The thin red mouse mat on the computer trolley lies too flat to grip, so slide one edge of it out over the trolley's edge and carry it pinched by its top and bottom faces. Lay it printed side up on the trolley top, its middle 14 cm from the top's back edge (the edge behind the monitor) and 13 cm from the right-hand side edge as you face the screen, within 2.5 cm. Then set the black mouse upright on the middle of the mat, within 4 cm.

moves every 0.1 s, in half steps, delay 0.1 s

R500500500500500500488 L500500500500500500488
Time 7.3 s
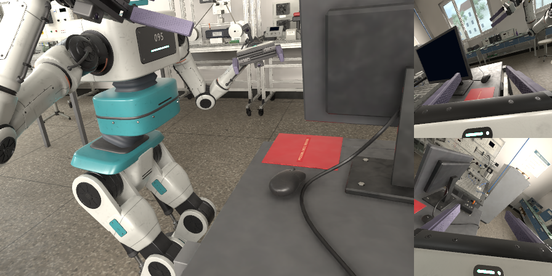C522 R489502379587529460475458413128e399545377 L536545497490507401403519511128e491590586

R505506503506500500500 L501506496502498501500
R510516506518498499472 L505514486507496502471
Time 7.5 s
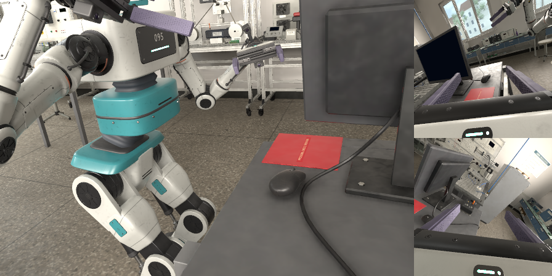C522 R489502379587530461475459412116e399544377 L536545496490508401402519511128e491590586

R515528511528496497500 L507522478511494503500
R520536515532494498484 L510528473514492505470
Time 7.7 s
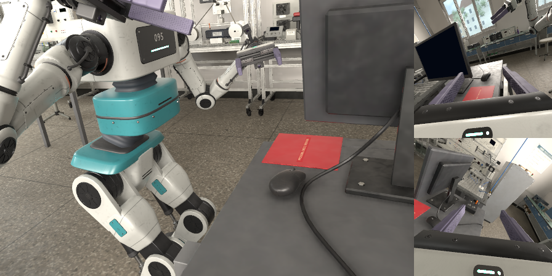C522 R491505380588533465475469408100e400546377 L537548494492512401402517510099e492590586

R523544519535494499500 L511532470516492504500
R524548521537494499484 L511534470517492504480
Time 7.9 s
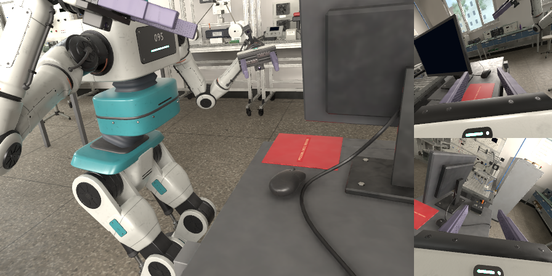C522 R493510382589536472477481404084e402549378 L538551491495517402401515508080e493589586

R522556521539494498500 L511534470518490506500
R522562523537496499484 L511534468518490506480
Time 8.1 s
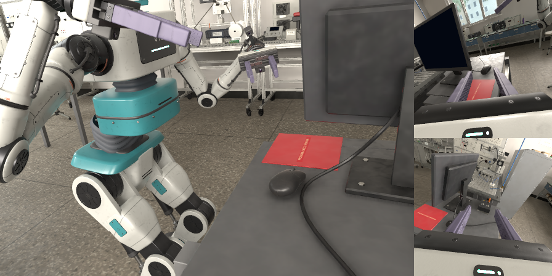C522 R496515384590539480480496402068e403555380 L539555487498524403401513505060e495588586

R524568523536496497500 L511536468518490506500
R527576524536494497487 L513536468518490506481
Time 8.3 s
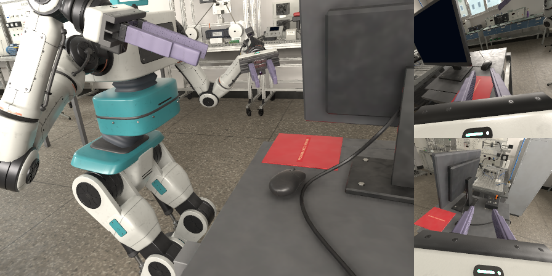C522 R498523387590541486481509402052e405562384 L540559484501530405401510502040e497588585

R525584527537494499500 L513536470518490506500
R524592529535496499500 L511534470517490504487
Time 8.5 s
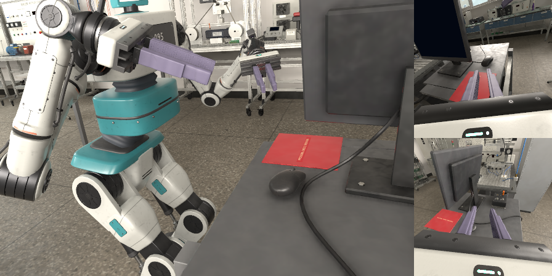C522 R501532390591541494484523404039e406571390 L542563480504537407400508499022e500587584

R523594533532496498500 L509534471517492504500
R521594540532494498500 L511534468518492506493e525498469
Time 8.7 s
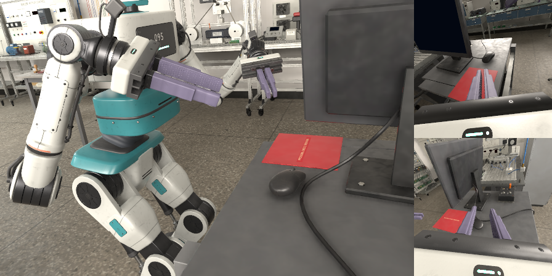C522 R504542393591540501485535408039e405580399 L543566477506543410400507497007e502586582

R519592549531496498500 L511534468518490506500e524498465
R519590557529496499497 L511536470518490506500e522496465
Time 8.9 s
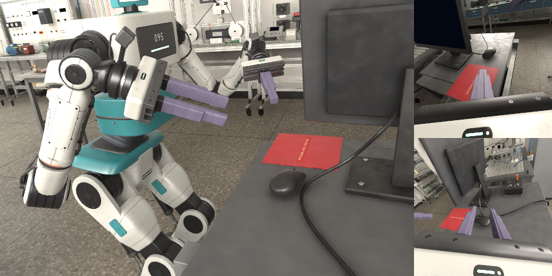C522 R506553398592539507487546412039e403587409 L544570473508549413400505494000e505586578

R516586564527496499500 L512536472518490506500
R513582567529496499500 L511534470518490506500
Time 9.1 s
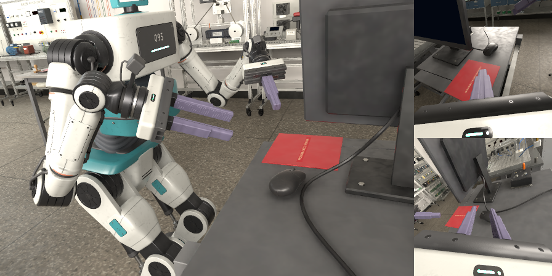C522 R508562405592538513489555417038e401592420 L545574470510555417401503490000e507586574

R507574575529496499500 L513534472520490505500
R502568582529494501500 L516534475517490504500
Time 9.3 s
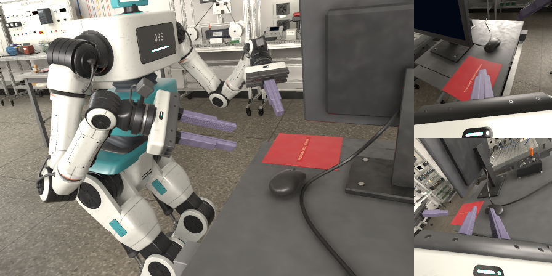C522 R509570413592535518490564424036e398595431 L547578467512561422401502487000e510585570

R499560587531494500500 L519536477517492504500
R496552590532496498500 L519536479518492506500
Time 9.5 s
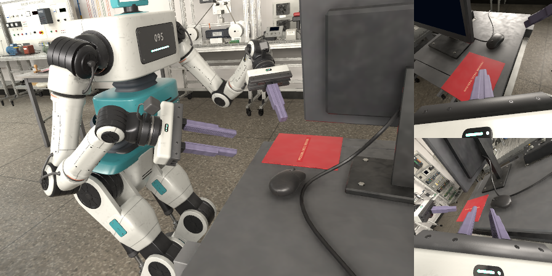C522 R509577423591533524492573432036e394595441 L549582465513566426401502484000e512584566

R493544593532496498500 L521534478518490506500
R491536595535494499500 L521534478516490504500
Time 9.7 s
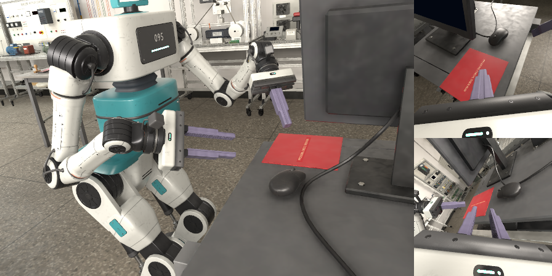C522 R509582433592528529494581441036e391594452 L551586462514572432402501480000e514582562

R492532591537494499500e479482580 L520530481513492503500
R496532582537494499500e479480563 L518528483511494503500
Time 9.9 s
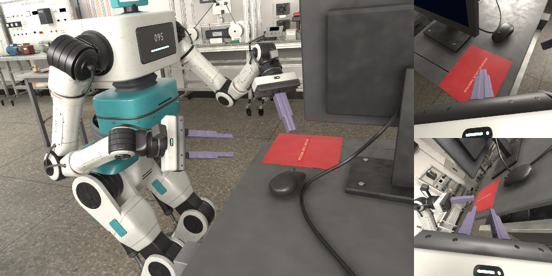C522 R508585443591523534495588453036e388592461 L553589460515575436403500477000e516581559

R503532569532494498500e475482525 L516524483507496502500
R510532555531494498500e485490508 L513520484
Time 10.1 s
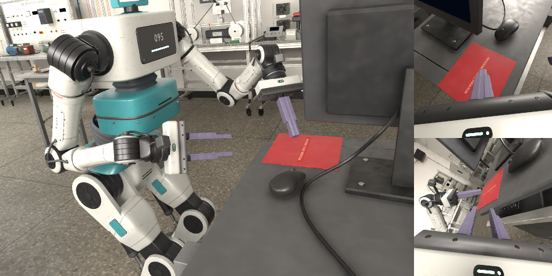C522 R508589450591518539497593464036e385590465 L555592458515577439403500476000e516580556

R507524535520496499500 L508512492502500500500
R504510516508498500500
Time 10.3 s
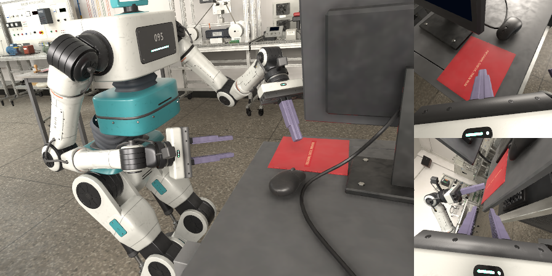C522 R509592455590513541498596473036e385590466 L556593457515578439403500476000e516580555

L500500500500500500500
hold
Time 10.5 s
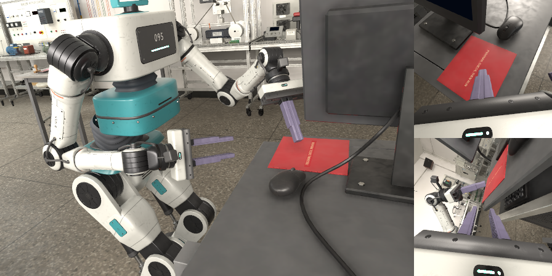C522 R509592455590513542498596473036e385590466 L556593457515578439403500476000e516580555

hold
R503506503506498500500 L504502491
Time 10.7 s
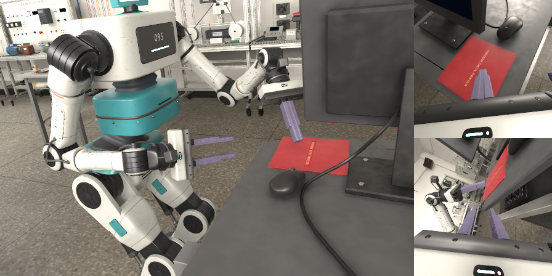C522 R509592455590513542498596473036e385590466 L556593457515578439403500476000e516580555

R511514512515498500500e507504494 L508508475498500500500
R519524520520498499500e506506484 L512516466498500499500
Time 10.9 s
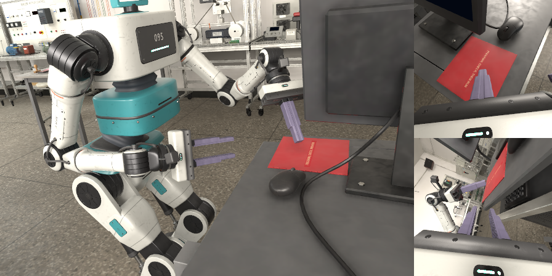C522 R511593456589511543498598478036e386590466 L557594454515578439403500476000e517580553

R525530525526496497500e513510486 L512518466498500499500
R522530523527496499500 L508518475
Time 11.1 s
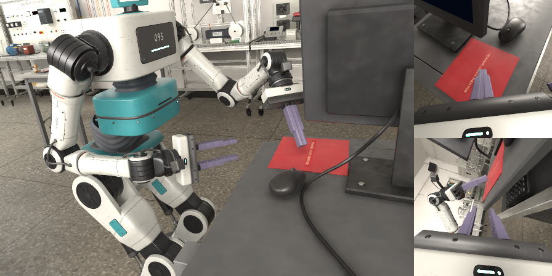C522 R513597459589506545500599488036e387591464 L558596451516577438403500476000e516580551

R519524520525496500500 L505516488
R514516515516498500500 L501512498
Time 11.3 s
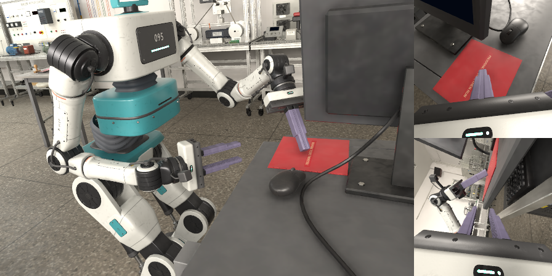C522 R515599461588501547500600497036e390592465 L559598449516577438403500476000e516580550

hold
hold
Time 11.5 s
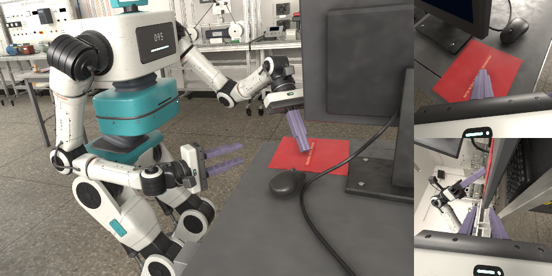C522 R516600462588500547500600500036e391592465 L559598449516577438403500476000e516580550

L496506501
R505500497 L481506507
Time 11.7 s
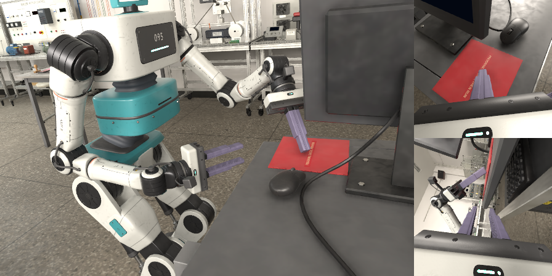C522 R516600462588500547500600500036e391592465 L559598449516576438403500475000e516580551

R509500496 L463506516e479518514
R509498496 L448506523
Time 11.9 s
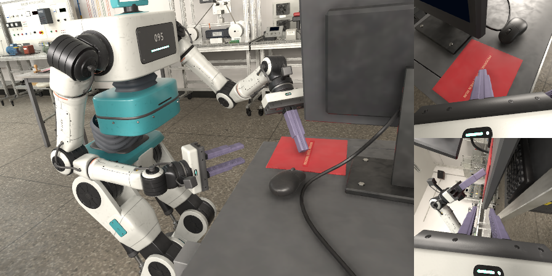C522 R517600461588500547500600500036e391593464 L555598451516576437403501475000e514582552

R509500496 L439506528
R511500495 L435506529
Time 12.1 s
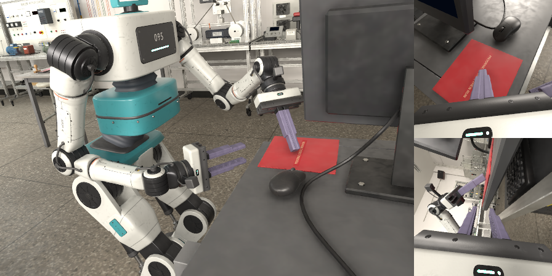C522 R518600461588500547500600500036e392593464 L549598453517576437403501475000e511584555

R511500495 L435506529
L440506525
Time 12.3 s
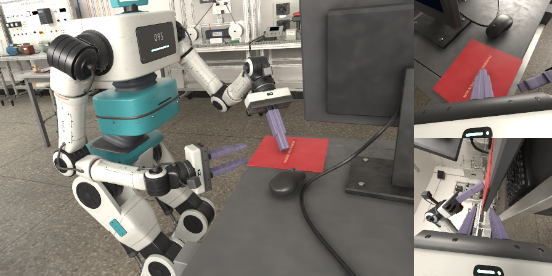C522 R519600460588500547500600500036e394594463 L543598456517576437403501475000e509586558

R502500500 L452506521
L470506514
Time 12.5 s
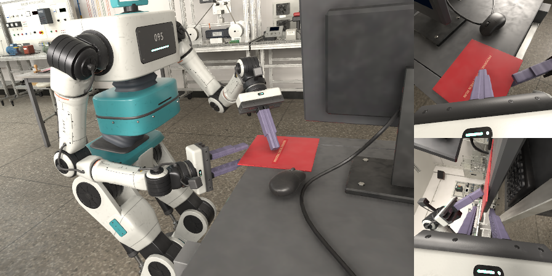C522 R520600460588500547500600500036e394594463 L538598458517576437403501475000e506587561

hold
L495506503
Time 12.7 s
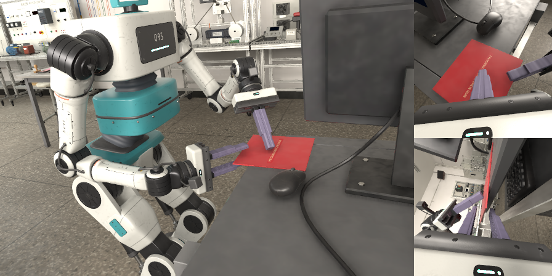C522 R520600460588500547500600500036e394594463 L536598459516576437403501475000e506588561

hold
R500500500500500500465
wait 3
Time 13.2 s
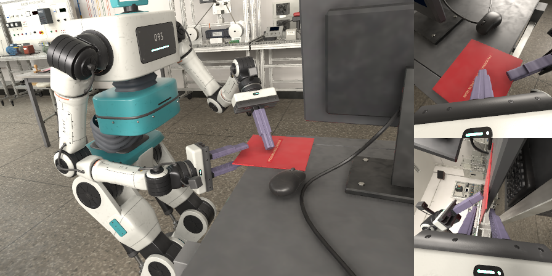C522 R520600460588500547500600500036e394594463 L536598459516576437403501475000e506588561

hold
hold
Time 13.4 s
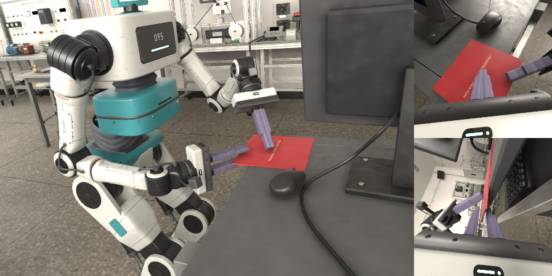C522 R520600460588500547500600500003e394594463 L536598459516576437403501475000e506588561

hold
hold
L497502503
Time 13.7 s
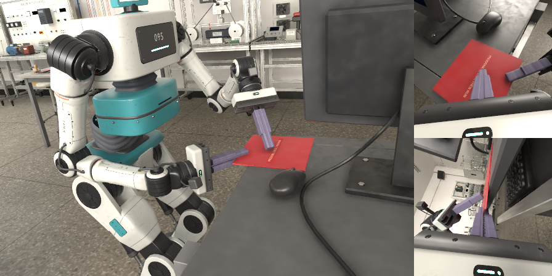C522 R520600460588500547500600500003e394594463 L536598459516576437403500475000e506588561

L495480512e503500495
R500496500 L493456522500500502518
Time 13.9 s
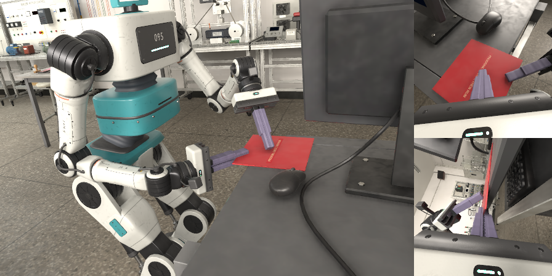C522 R520600460588500547500600500003e394594463 L536597460516577438403500476000e506588561

R498486500 L497438538
R498474500 L499436554500500500540
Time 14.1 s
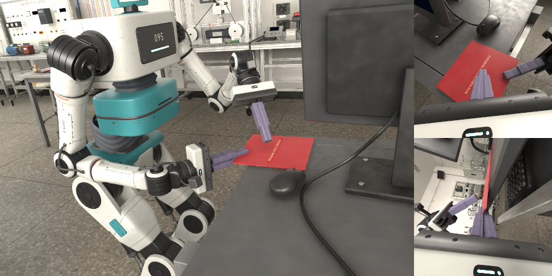C522 R520599460588500547500600500003e393594463 L535590464516576437403500475000e508586561

R500464500 L498440566500500500540e529476540
R500456500 L500446574500500500540e533468558
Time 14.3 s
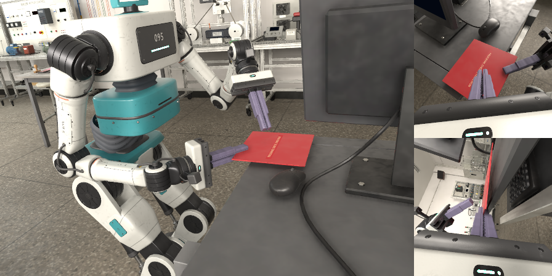C522 R520595460588501547499600500003e393594462 L535583471516576437403500475025e511584565

R500452500 L502448580502500500540e535460572
R500454500501500498500 L501450578502500500540e529456575
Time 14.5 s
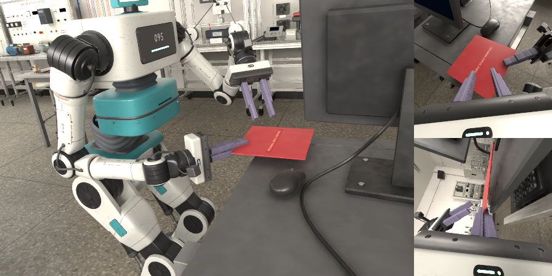C522 R519590460588501547499600500003e393594462 L536578479516576438403501475063e515580573

R502460500 L501456568500500502527e520458569
R502468500 L502466555e516458564
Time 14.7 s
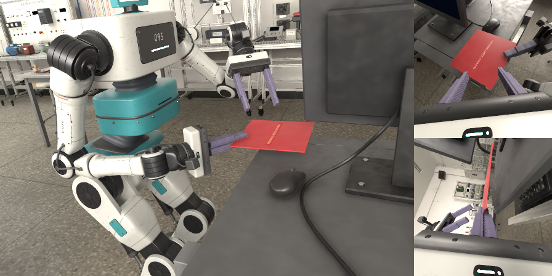C522 R520585460588500547500600500003e393594461 L536573487516576438403500475090e517575581

R500480500 L500480533e511470543
hold
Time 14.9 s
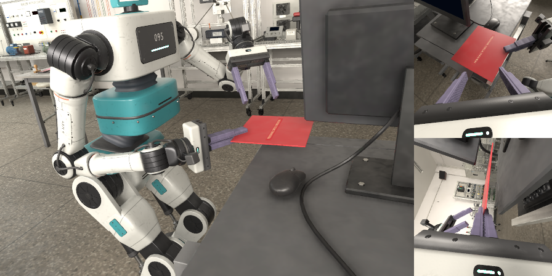C522 R520583460588500547500600500003e393594461 L536570491516577438403500475090e519572586

L500500500
hold
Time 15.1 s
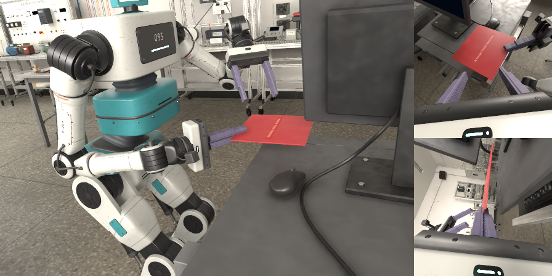C522 R520583460588500547500600500003e393594461 L536570491516577438403500475090e519571586

R499500496
R493500471
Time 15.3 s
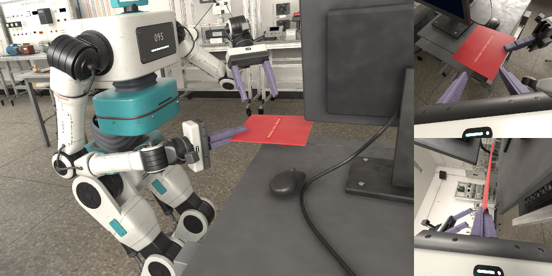C522 R520583460588500547500600500003e393594461 L536570491516577438403500475090e519571586

R483500440
R477500417
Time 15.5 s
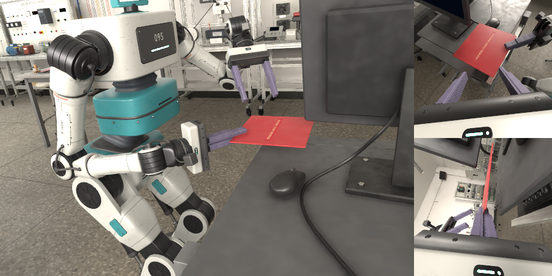C522 R518583454588500547500600500003e393595457 L536570491516577438403500475090e519571586

R474500405e497502449
R472500400500502500500e499502449
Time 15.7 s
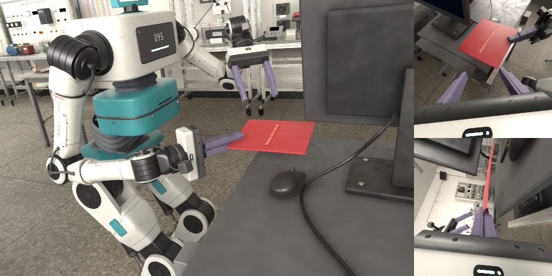C522 R515583444588500548500600500003e392595451 L536570491516577438403500475090e519571586

R472500400e499500447
R472500400e500498444
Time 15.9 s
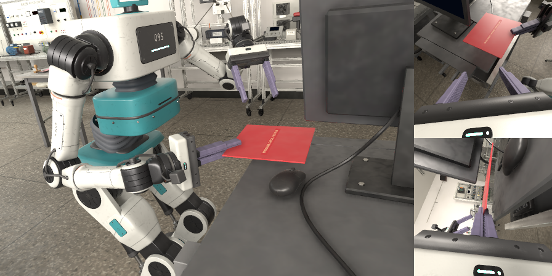C522 R511583433588500547500600500003e392595445 L536570491516577438403500475090e519572586

R472500400e504494443
R474500399500502502500e506492443
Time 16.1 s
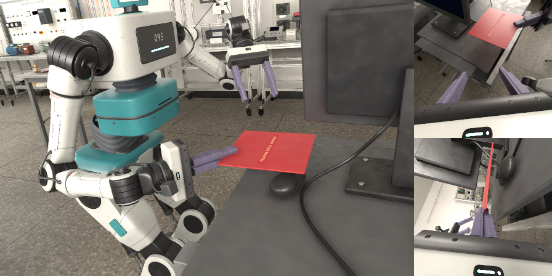C522 R508583422588500547500600500003e392594438 L536570491516577438403500475090e519571586

R478500398e511492439
R481500400500500502500e515490436
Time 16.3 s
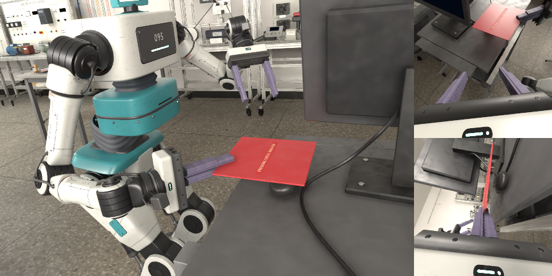C522 R506583411588500547499600501003e393593432 L536570491516577438403500475090e519571586

R485500399500500502500e518486433
R487502398e520482433
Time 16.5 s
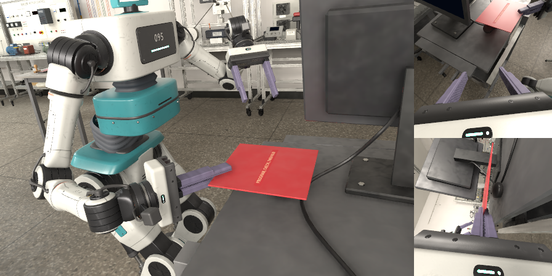C522 R504583400588501547499600501003e395592424 L536570491516577438403500475090e519571586

R487502398500502502500e523480434 L500500500
R485502399501502504500e523476434
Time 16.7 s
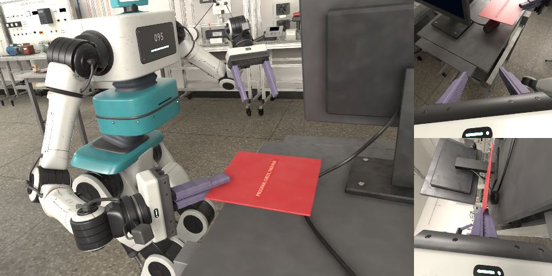C522 R502583389588501547498600501003e398590417 L536570491516577438403500475090e519571586

R486504403e525472434
R487514415501500504500e525472442
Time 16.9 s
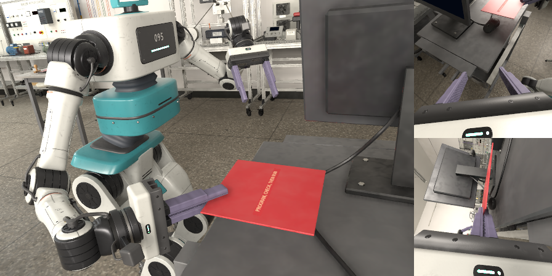C522 R500584378588502547497600502003e400586410 L536570491516577438403500475090e519571586

R488526429501500506500e525474452
R491536447501502506500
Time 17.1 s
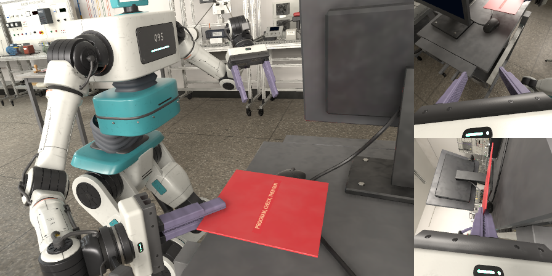C522 R499586370588503547495600502003e403584404 L536570491516577438403500475090e519571586

R495540464501502506500
R497534480
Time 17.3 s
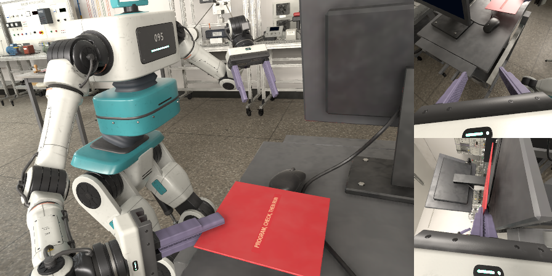C522 R498591366588505547493600503003e405582401 L536570491516577438403500475090e519571586

R498524490500500502518
R500514498
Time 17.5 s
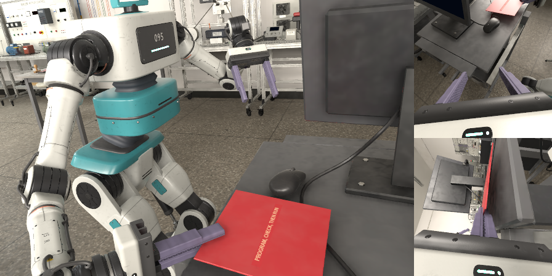C522 R498593365588505547493600503003e406581400 L536570491516577438403500475090e519571586

hold
hold
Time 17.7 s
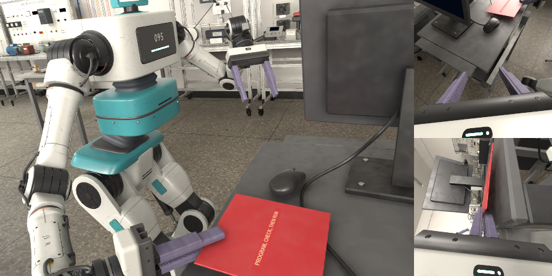C522 R498594365588505547492600503021e406581400 L536570491516577438403500475090e519571586

hold
hold
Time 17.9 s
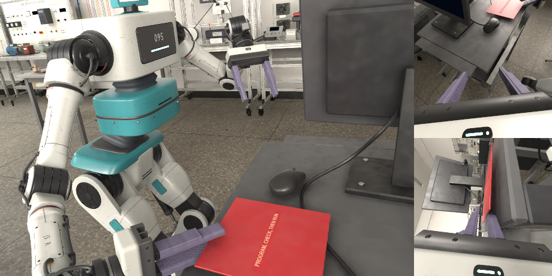C522 R498594365588505547492600503021e406581400 L536570491516577438403500475090e519571586

hold
R498500500492496508500
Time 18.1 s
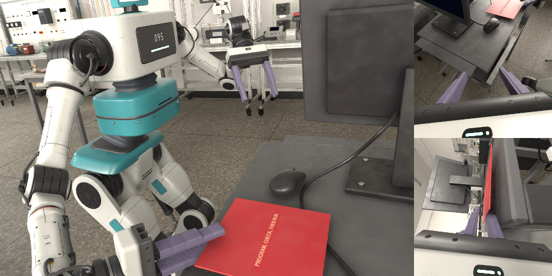C522 R498594365588505547492600503021e406581400 L536570491516577438403500475090e519571586

R499502502483490515504
R497500505478484518500
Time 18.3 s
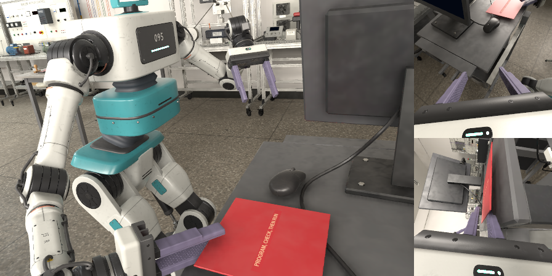C522 R497594365586513549487599497021e405579398 L536570491516577438403500475090e519571586

R496500507477480522508
R492498508477480524500
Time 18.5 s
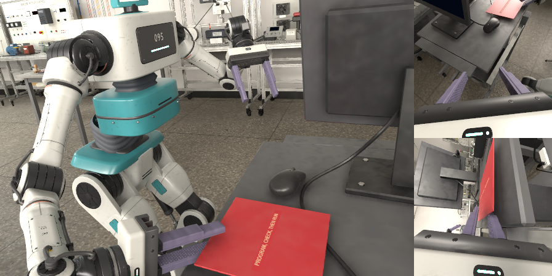C522 R497594366581524554480597487029e405576394 L536570491516577438403500475090e519571586

R489500507479480524504
R487500507479478524500
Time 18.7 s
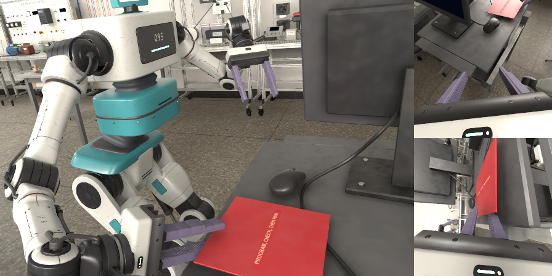C522 R496594366574536557472593478033e405572391 L536570491516577438403500475090e519571586

R485498508479478524503
R482498511479476522500
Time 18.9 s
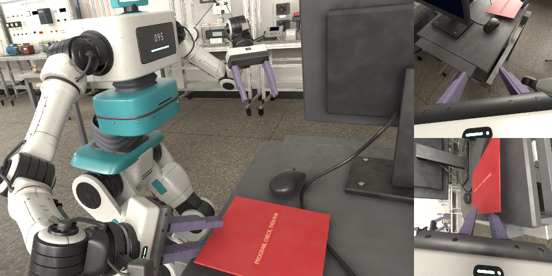C522 R494594367565547560466588468036e406568387 L536570491516577438403500475090e519571586

R476500512480476519504
R470500512480480518500
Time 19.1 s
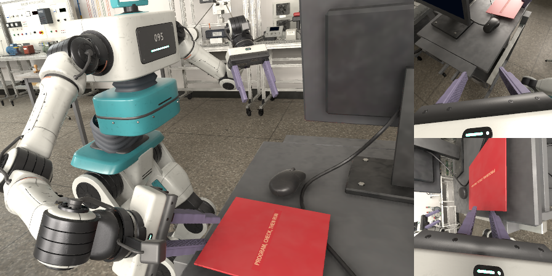C522 R492594369556556561463583458040e407564385 L536570491516577438403500475090e519571586

R469496514481484515503
R475488517483486506500
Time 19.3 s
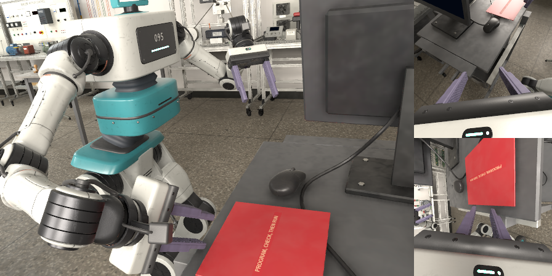C522 R489594370548564560461577450043e405562383 L536570491516577438403500475090e519571586

R484478517485486498505
R500464515483480490500e484470487
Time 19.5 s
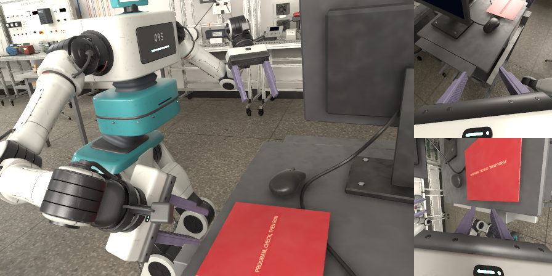C522 R487591372545567558464574443048e402560383 L536570491516577438403500475090e519571586

R514454515483474484504e499464482
R524452514482472480500
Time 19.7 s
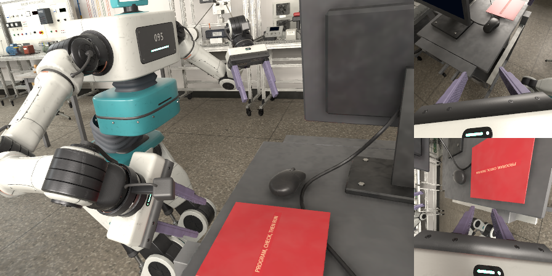C522 R488586374544569558474571435052e402556381 L536570491516577438403500475090e519571586

R527458518482472480505
R535470522481472480500
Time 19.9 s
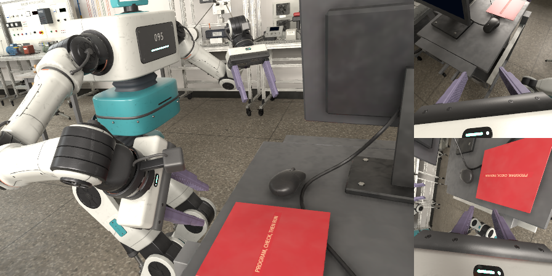C522 R491582375543570558487568428057e404555380 L536570491516577438403500475090e519571586

R540482529481472482505
R543490532483472482500
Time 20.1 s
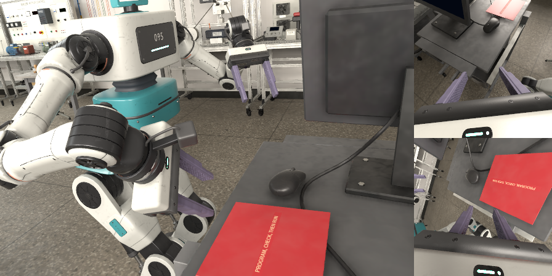C522 R495580378541571557499563422062e408555379 L536570491516577438403500475090e519571586

R545492532483472482504
R546492534482472480500
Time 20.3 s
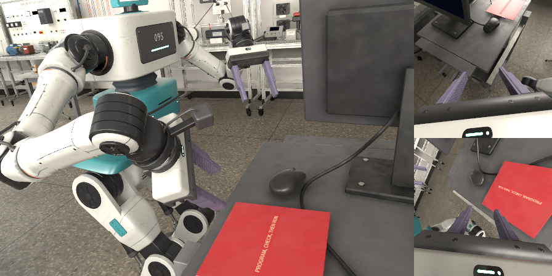C522 R500579382540572557512557419066e412556379 L536570491516577438403500475090e519571586

R546494534481472480505
R545494532481474480500
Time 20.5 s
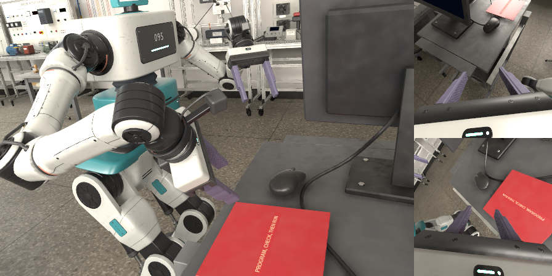C522 R505578386539573556525550417071e417557379 L536570491516577438403500475090e519571586

R547492531482474480505
R547492531483472482500
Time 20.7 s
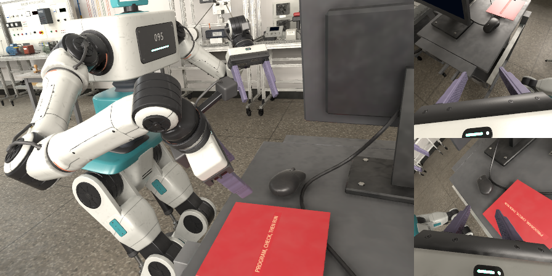C522 R510577389539574554537542417076e421557380 L536570491516577438403500475090e519571586

R547494531481472482504
R545498532481472480500
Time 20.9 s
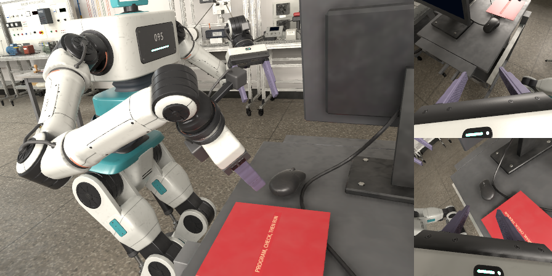C522 R516577392538576553548533419080e426557380 L536570491516577438403500475090e519571586

R543504532482472480505
R545512532483474482500e539514515
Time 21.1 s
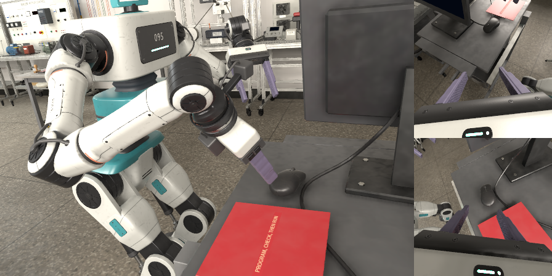C522 R520577396538577552559523423085e430558381 L536570491516577438403500475090e519571586

R545518530481474482504
R543524530481474482500
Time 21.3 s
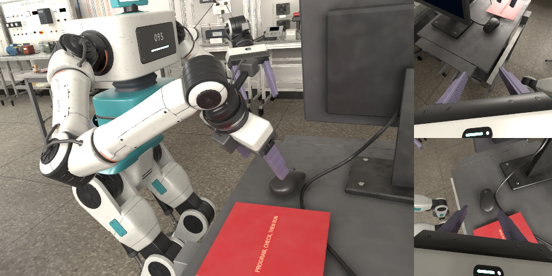C522 R525579399538578550568514428089e435560383 L536570491516577438403500475090e519571586

R540526529483476484500
R534534527488482486500
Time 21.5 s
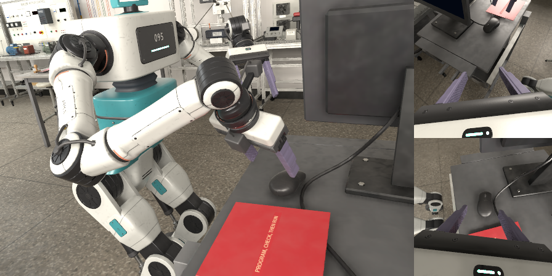C522 R530582402538579549575505434089e438561384 L536570491516577438403500475090e519571586

R527538524494490491500
R514526515497496497500
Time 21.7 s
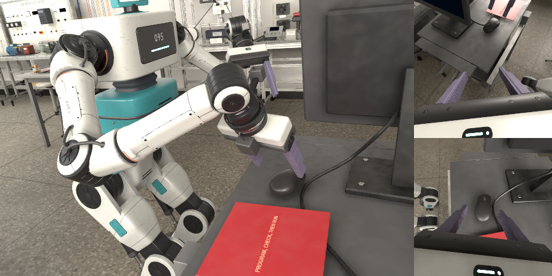C522 R533586405538579548578500437089e439562386 L536570491516577438403500475090e519571586

hold
hold
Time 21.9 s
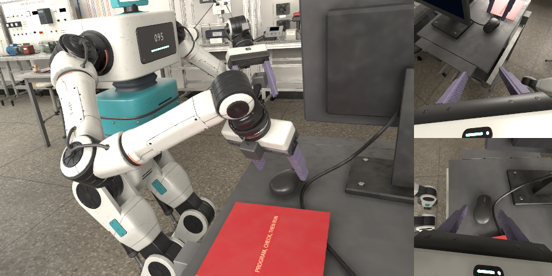C522 R533587406538579548578500438089e439563386 L536570491516577438403500475090e519571586

hold
R507518504
R513536509500500500497
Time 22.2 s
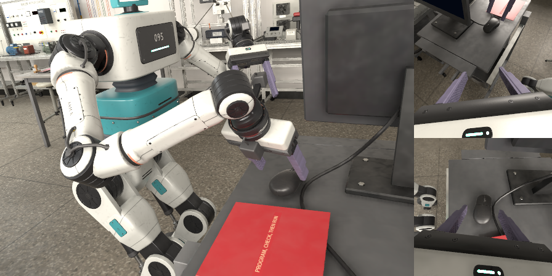C522 R534587406539579548578500438089e439563387 L536570491516577438403500475090e519571586

R513540511
R513534509
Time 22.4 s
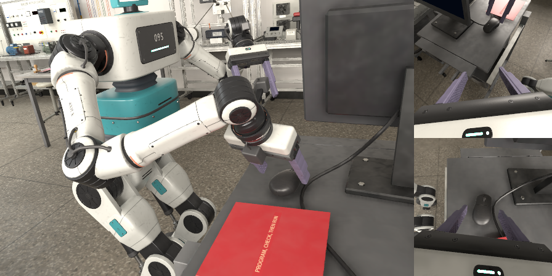C522 R535592407538579548578500438089e440565388 L536570491516577438403500475090e519571586

R508520506
hold
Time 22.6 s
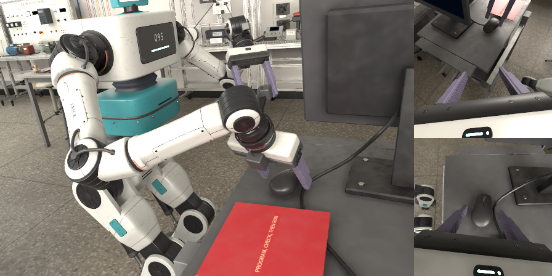C522 R536595408538579548578500438086e440565389 L536570491516577438403500475090e519571586

hold
R500500500500500500470
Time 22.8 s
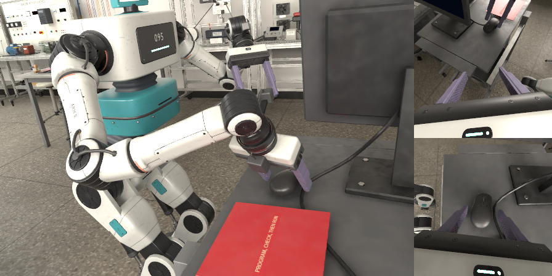C522 R537595408538579548578500438086e440565389 L536570491516577438403500475090e519571586

hold
hold
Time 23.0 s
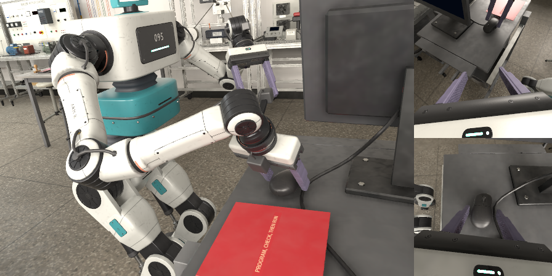C522 R537595408538579548578500438063e440565389 L536570491516577438403500475090e519571586

hold
R500496500
R497480495
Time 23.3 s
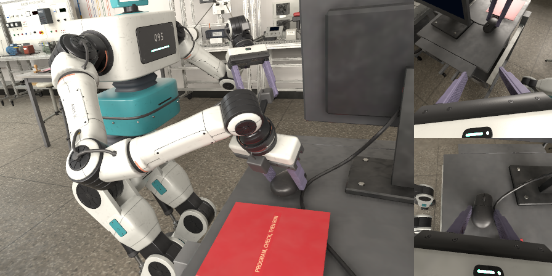C522 R537595408538579548578500438063e440565389 L536570491516577438403500475090e519571586

R495462487500500500490
R491454480
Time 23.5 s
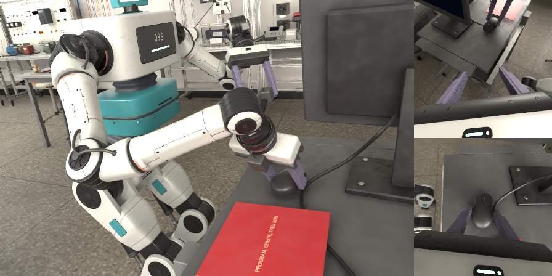C522 R536593407538579548578500438063e441564388 L536570491516577438403500475090e519571586

R490456476
R494472483
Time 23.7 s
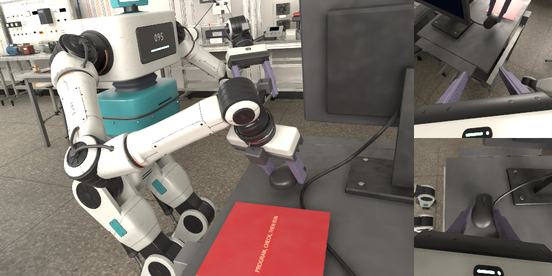C522 R535588405538579548578500438063e441561386 L536570491516577438403500475090e519571586

R499488494
Re503506505
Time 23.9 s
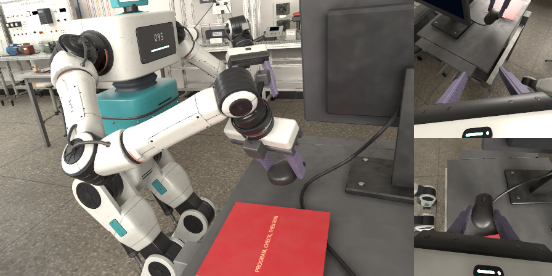C522 R535585403538579548578500438063e441561386 L536570491516577438403500475090e519571586

hold
hold
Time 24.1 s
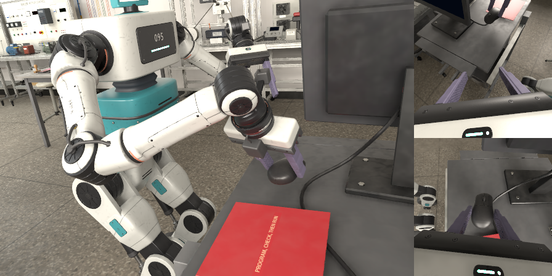C522 R534585403538579548578500438063e441562386 L536570491516577438403500475090e519571586

hold
R489500474502510500500
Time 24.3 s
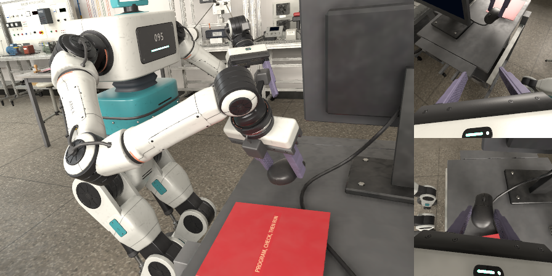C522 R534585403538579548578500438063e441562386 L536570491516577438403500475090e519571586

R478502446501522498500
R469502425501530498500
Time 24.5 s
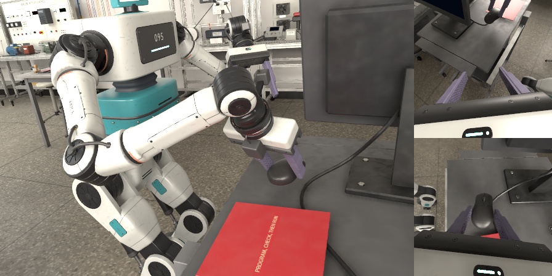C522 R533585400541579546575500434063e436562385 L536570491516577438403500475090e519571586

R467502418501534498500
R465502412500536498500
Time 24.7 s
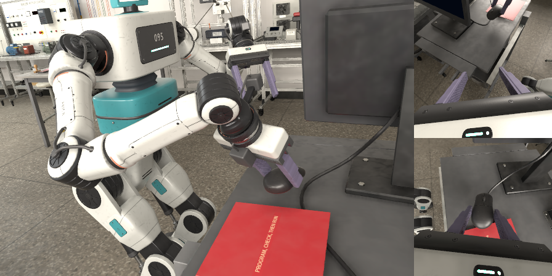C522 R529586391547578541566500425063e429561383 L536570491516577438403500475090e519571586

R463504412500536498500e438498491
R464504414501534498500
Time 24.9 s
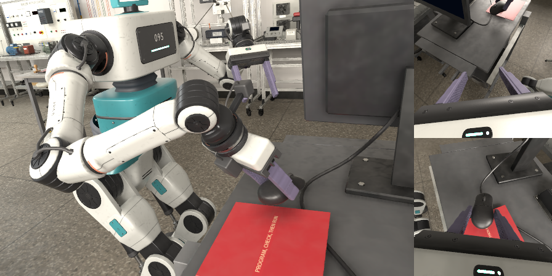C522 R525586382553578534555499417063e422561382 L536570491516577438403500475090e519571586

R465508418501530498500
R470516431500522500500
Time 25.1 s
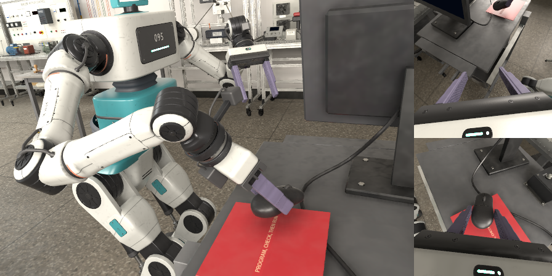C522 R521587372558577528545499410063e416560381 L536570491516577438403500475090e519571586

R477526450500514500500
R486528470
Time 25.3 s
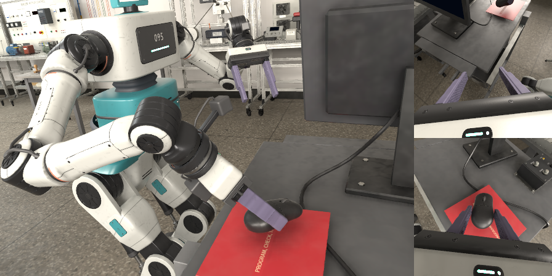C522 R518589366560577524538499408063e413560381 L536570491516577438403500475090e519571586

R492522485500502500520
R497512495
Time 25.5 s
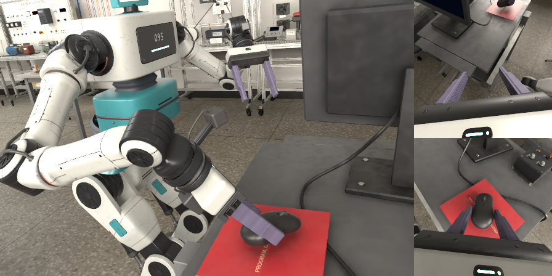C522 R517592363560576523536499407063e412561382 L536570491516577438403500475090e519571586

hold
hold
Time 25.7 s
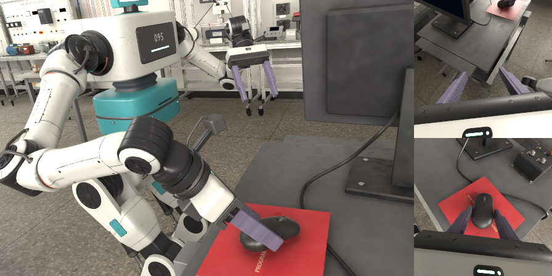C522 R517593363560576523536499407064e412561382 L536570491516577438403500475090e519571586

hold
hold
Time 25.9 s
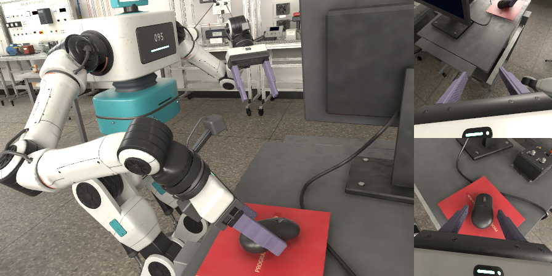C522 R517593363560576523536499407083e412561382 L536570491516577438403500475090e519571586

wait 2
R491476496500500500505
R480452493500500500511
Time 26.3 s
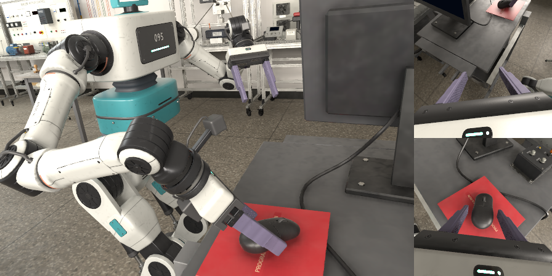C522 R516593363560577523536500407083e412560381 L536570491516577438403500475090e519571586

R470432489e486474487
R466424486500500500507e486472487
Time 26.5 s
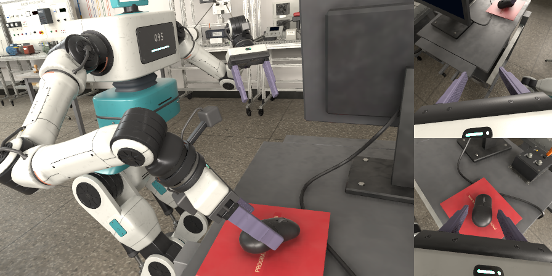C522 R514586362560577523536499407094e410557380 L536570491516577438403500475090e519571586

R461420485
R462422487
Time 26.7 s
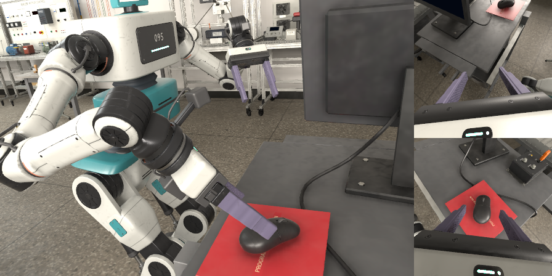C522 R510577360560576523536499407095e408554378 L536570491516577438403500475090e519571586

R466432486
R472444488
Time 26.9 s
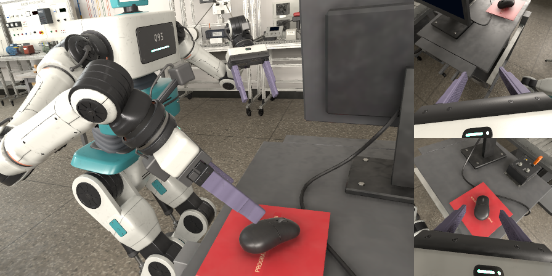C522 R506569358560576522536499407095e406550377 L536570491516577438403500475090e519571586

R484470494
R493490498
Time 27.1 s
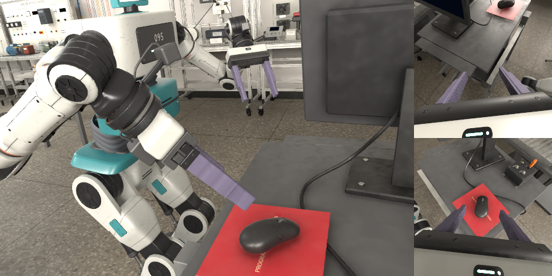C522 R503564357560576523536499407095e405548376 L536570491516577438403500475090e519571586

hold
hold
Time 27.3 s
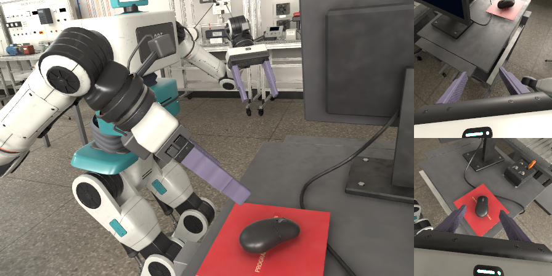C522 R502563357560577523536499407095e405547376 L536570491516577438403500475090e519571586

hold
hold
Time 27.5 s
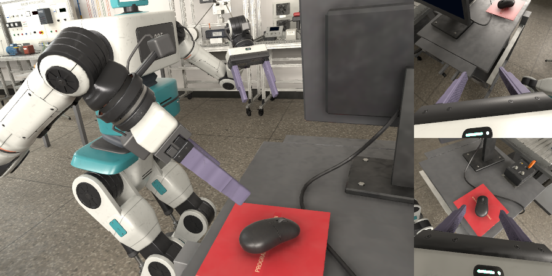C522 R502563357560577523536499407095e405547376 L536570491516577438403500475090e519571586

hold
hold
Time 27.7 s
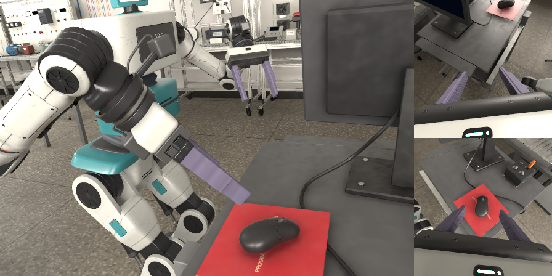C522 R502563357560577523536499407095e405547376 L536570491516577438403500475090e519571586

hold
hold
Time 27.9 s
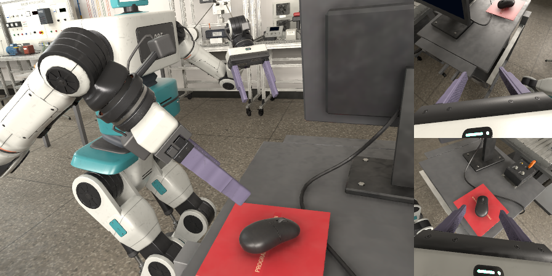C522 R502563357560577523536499407095e405547376 L536570491516577438403500475090e519571586

hold
hold
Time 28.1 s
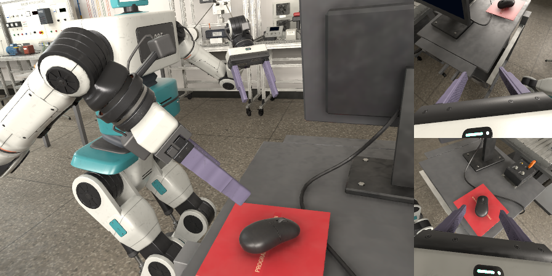C522 R502563357560577523536499407095e405547376 L536570491516577438403500475090e519571586

done
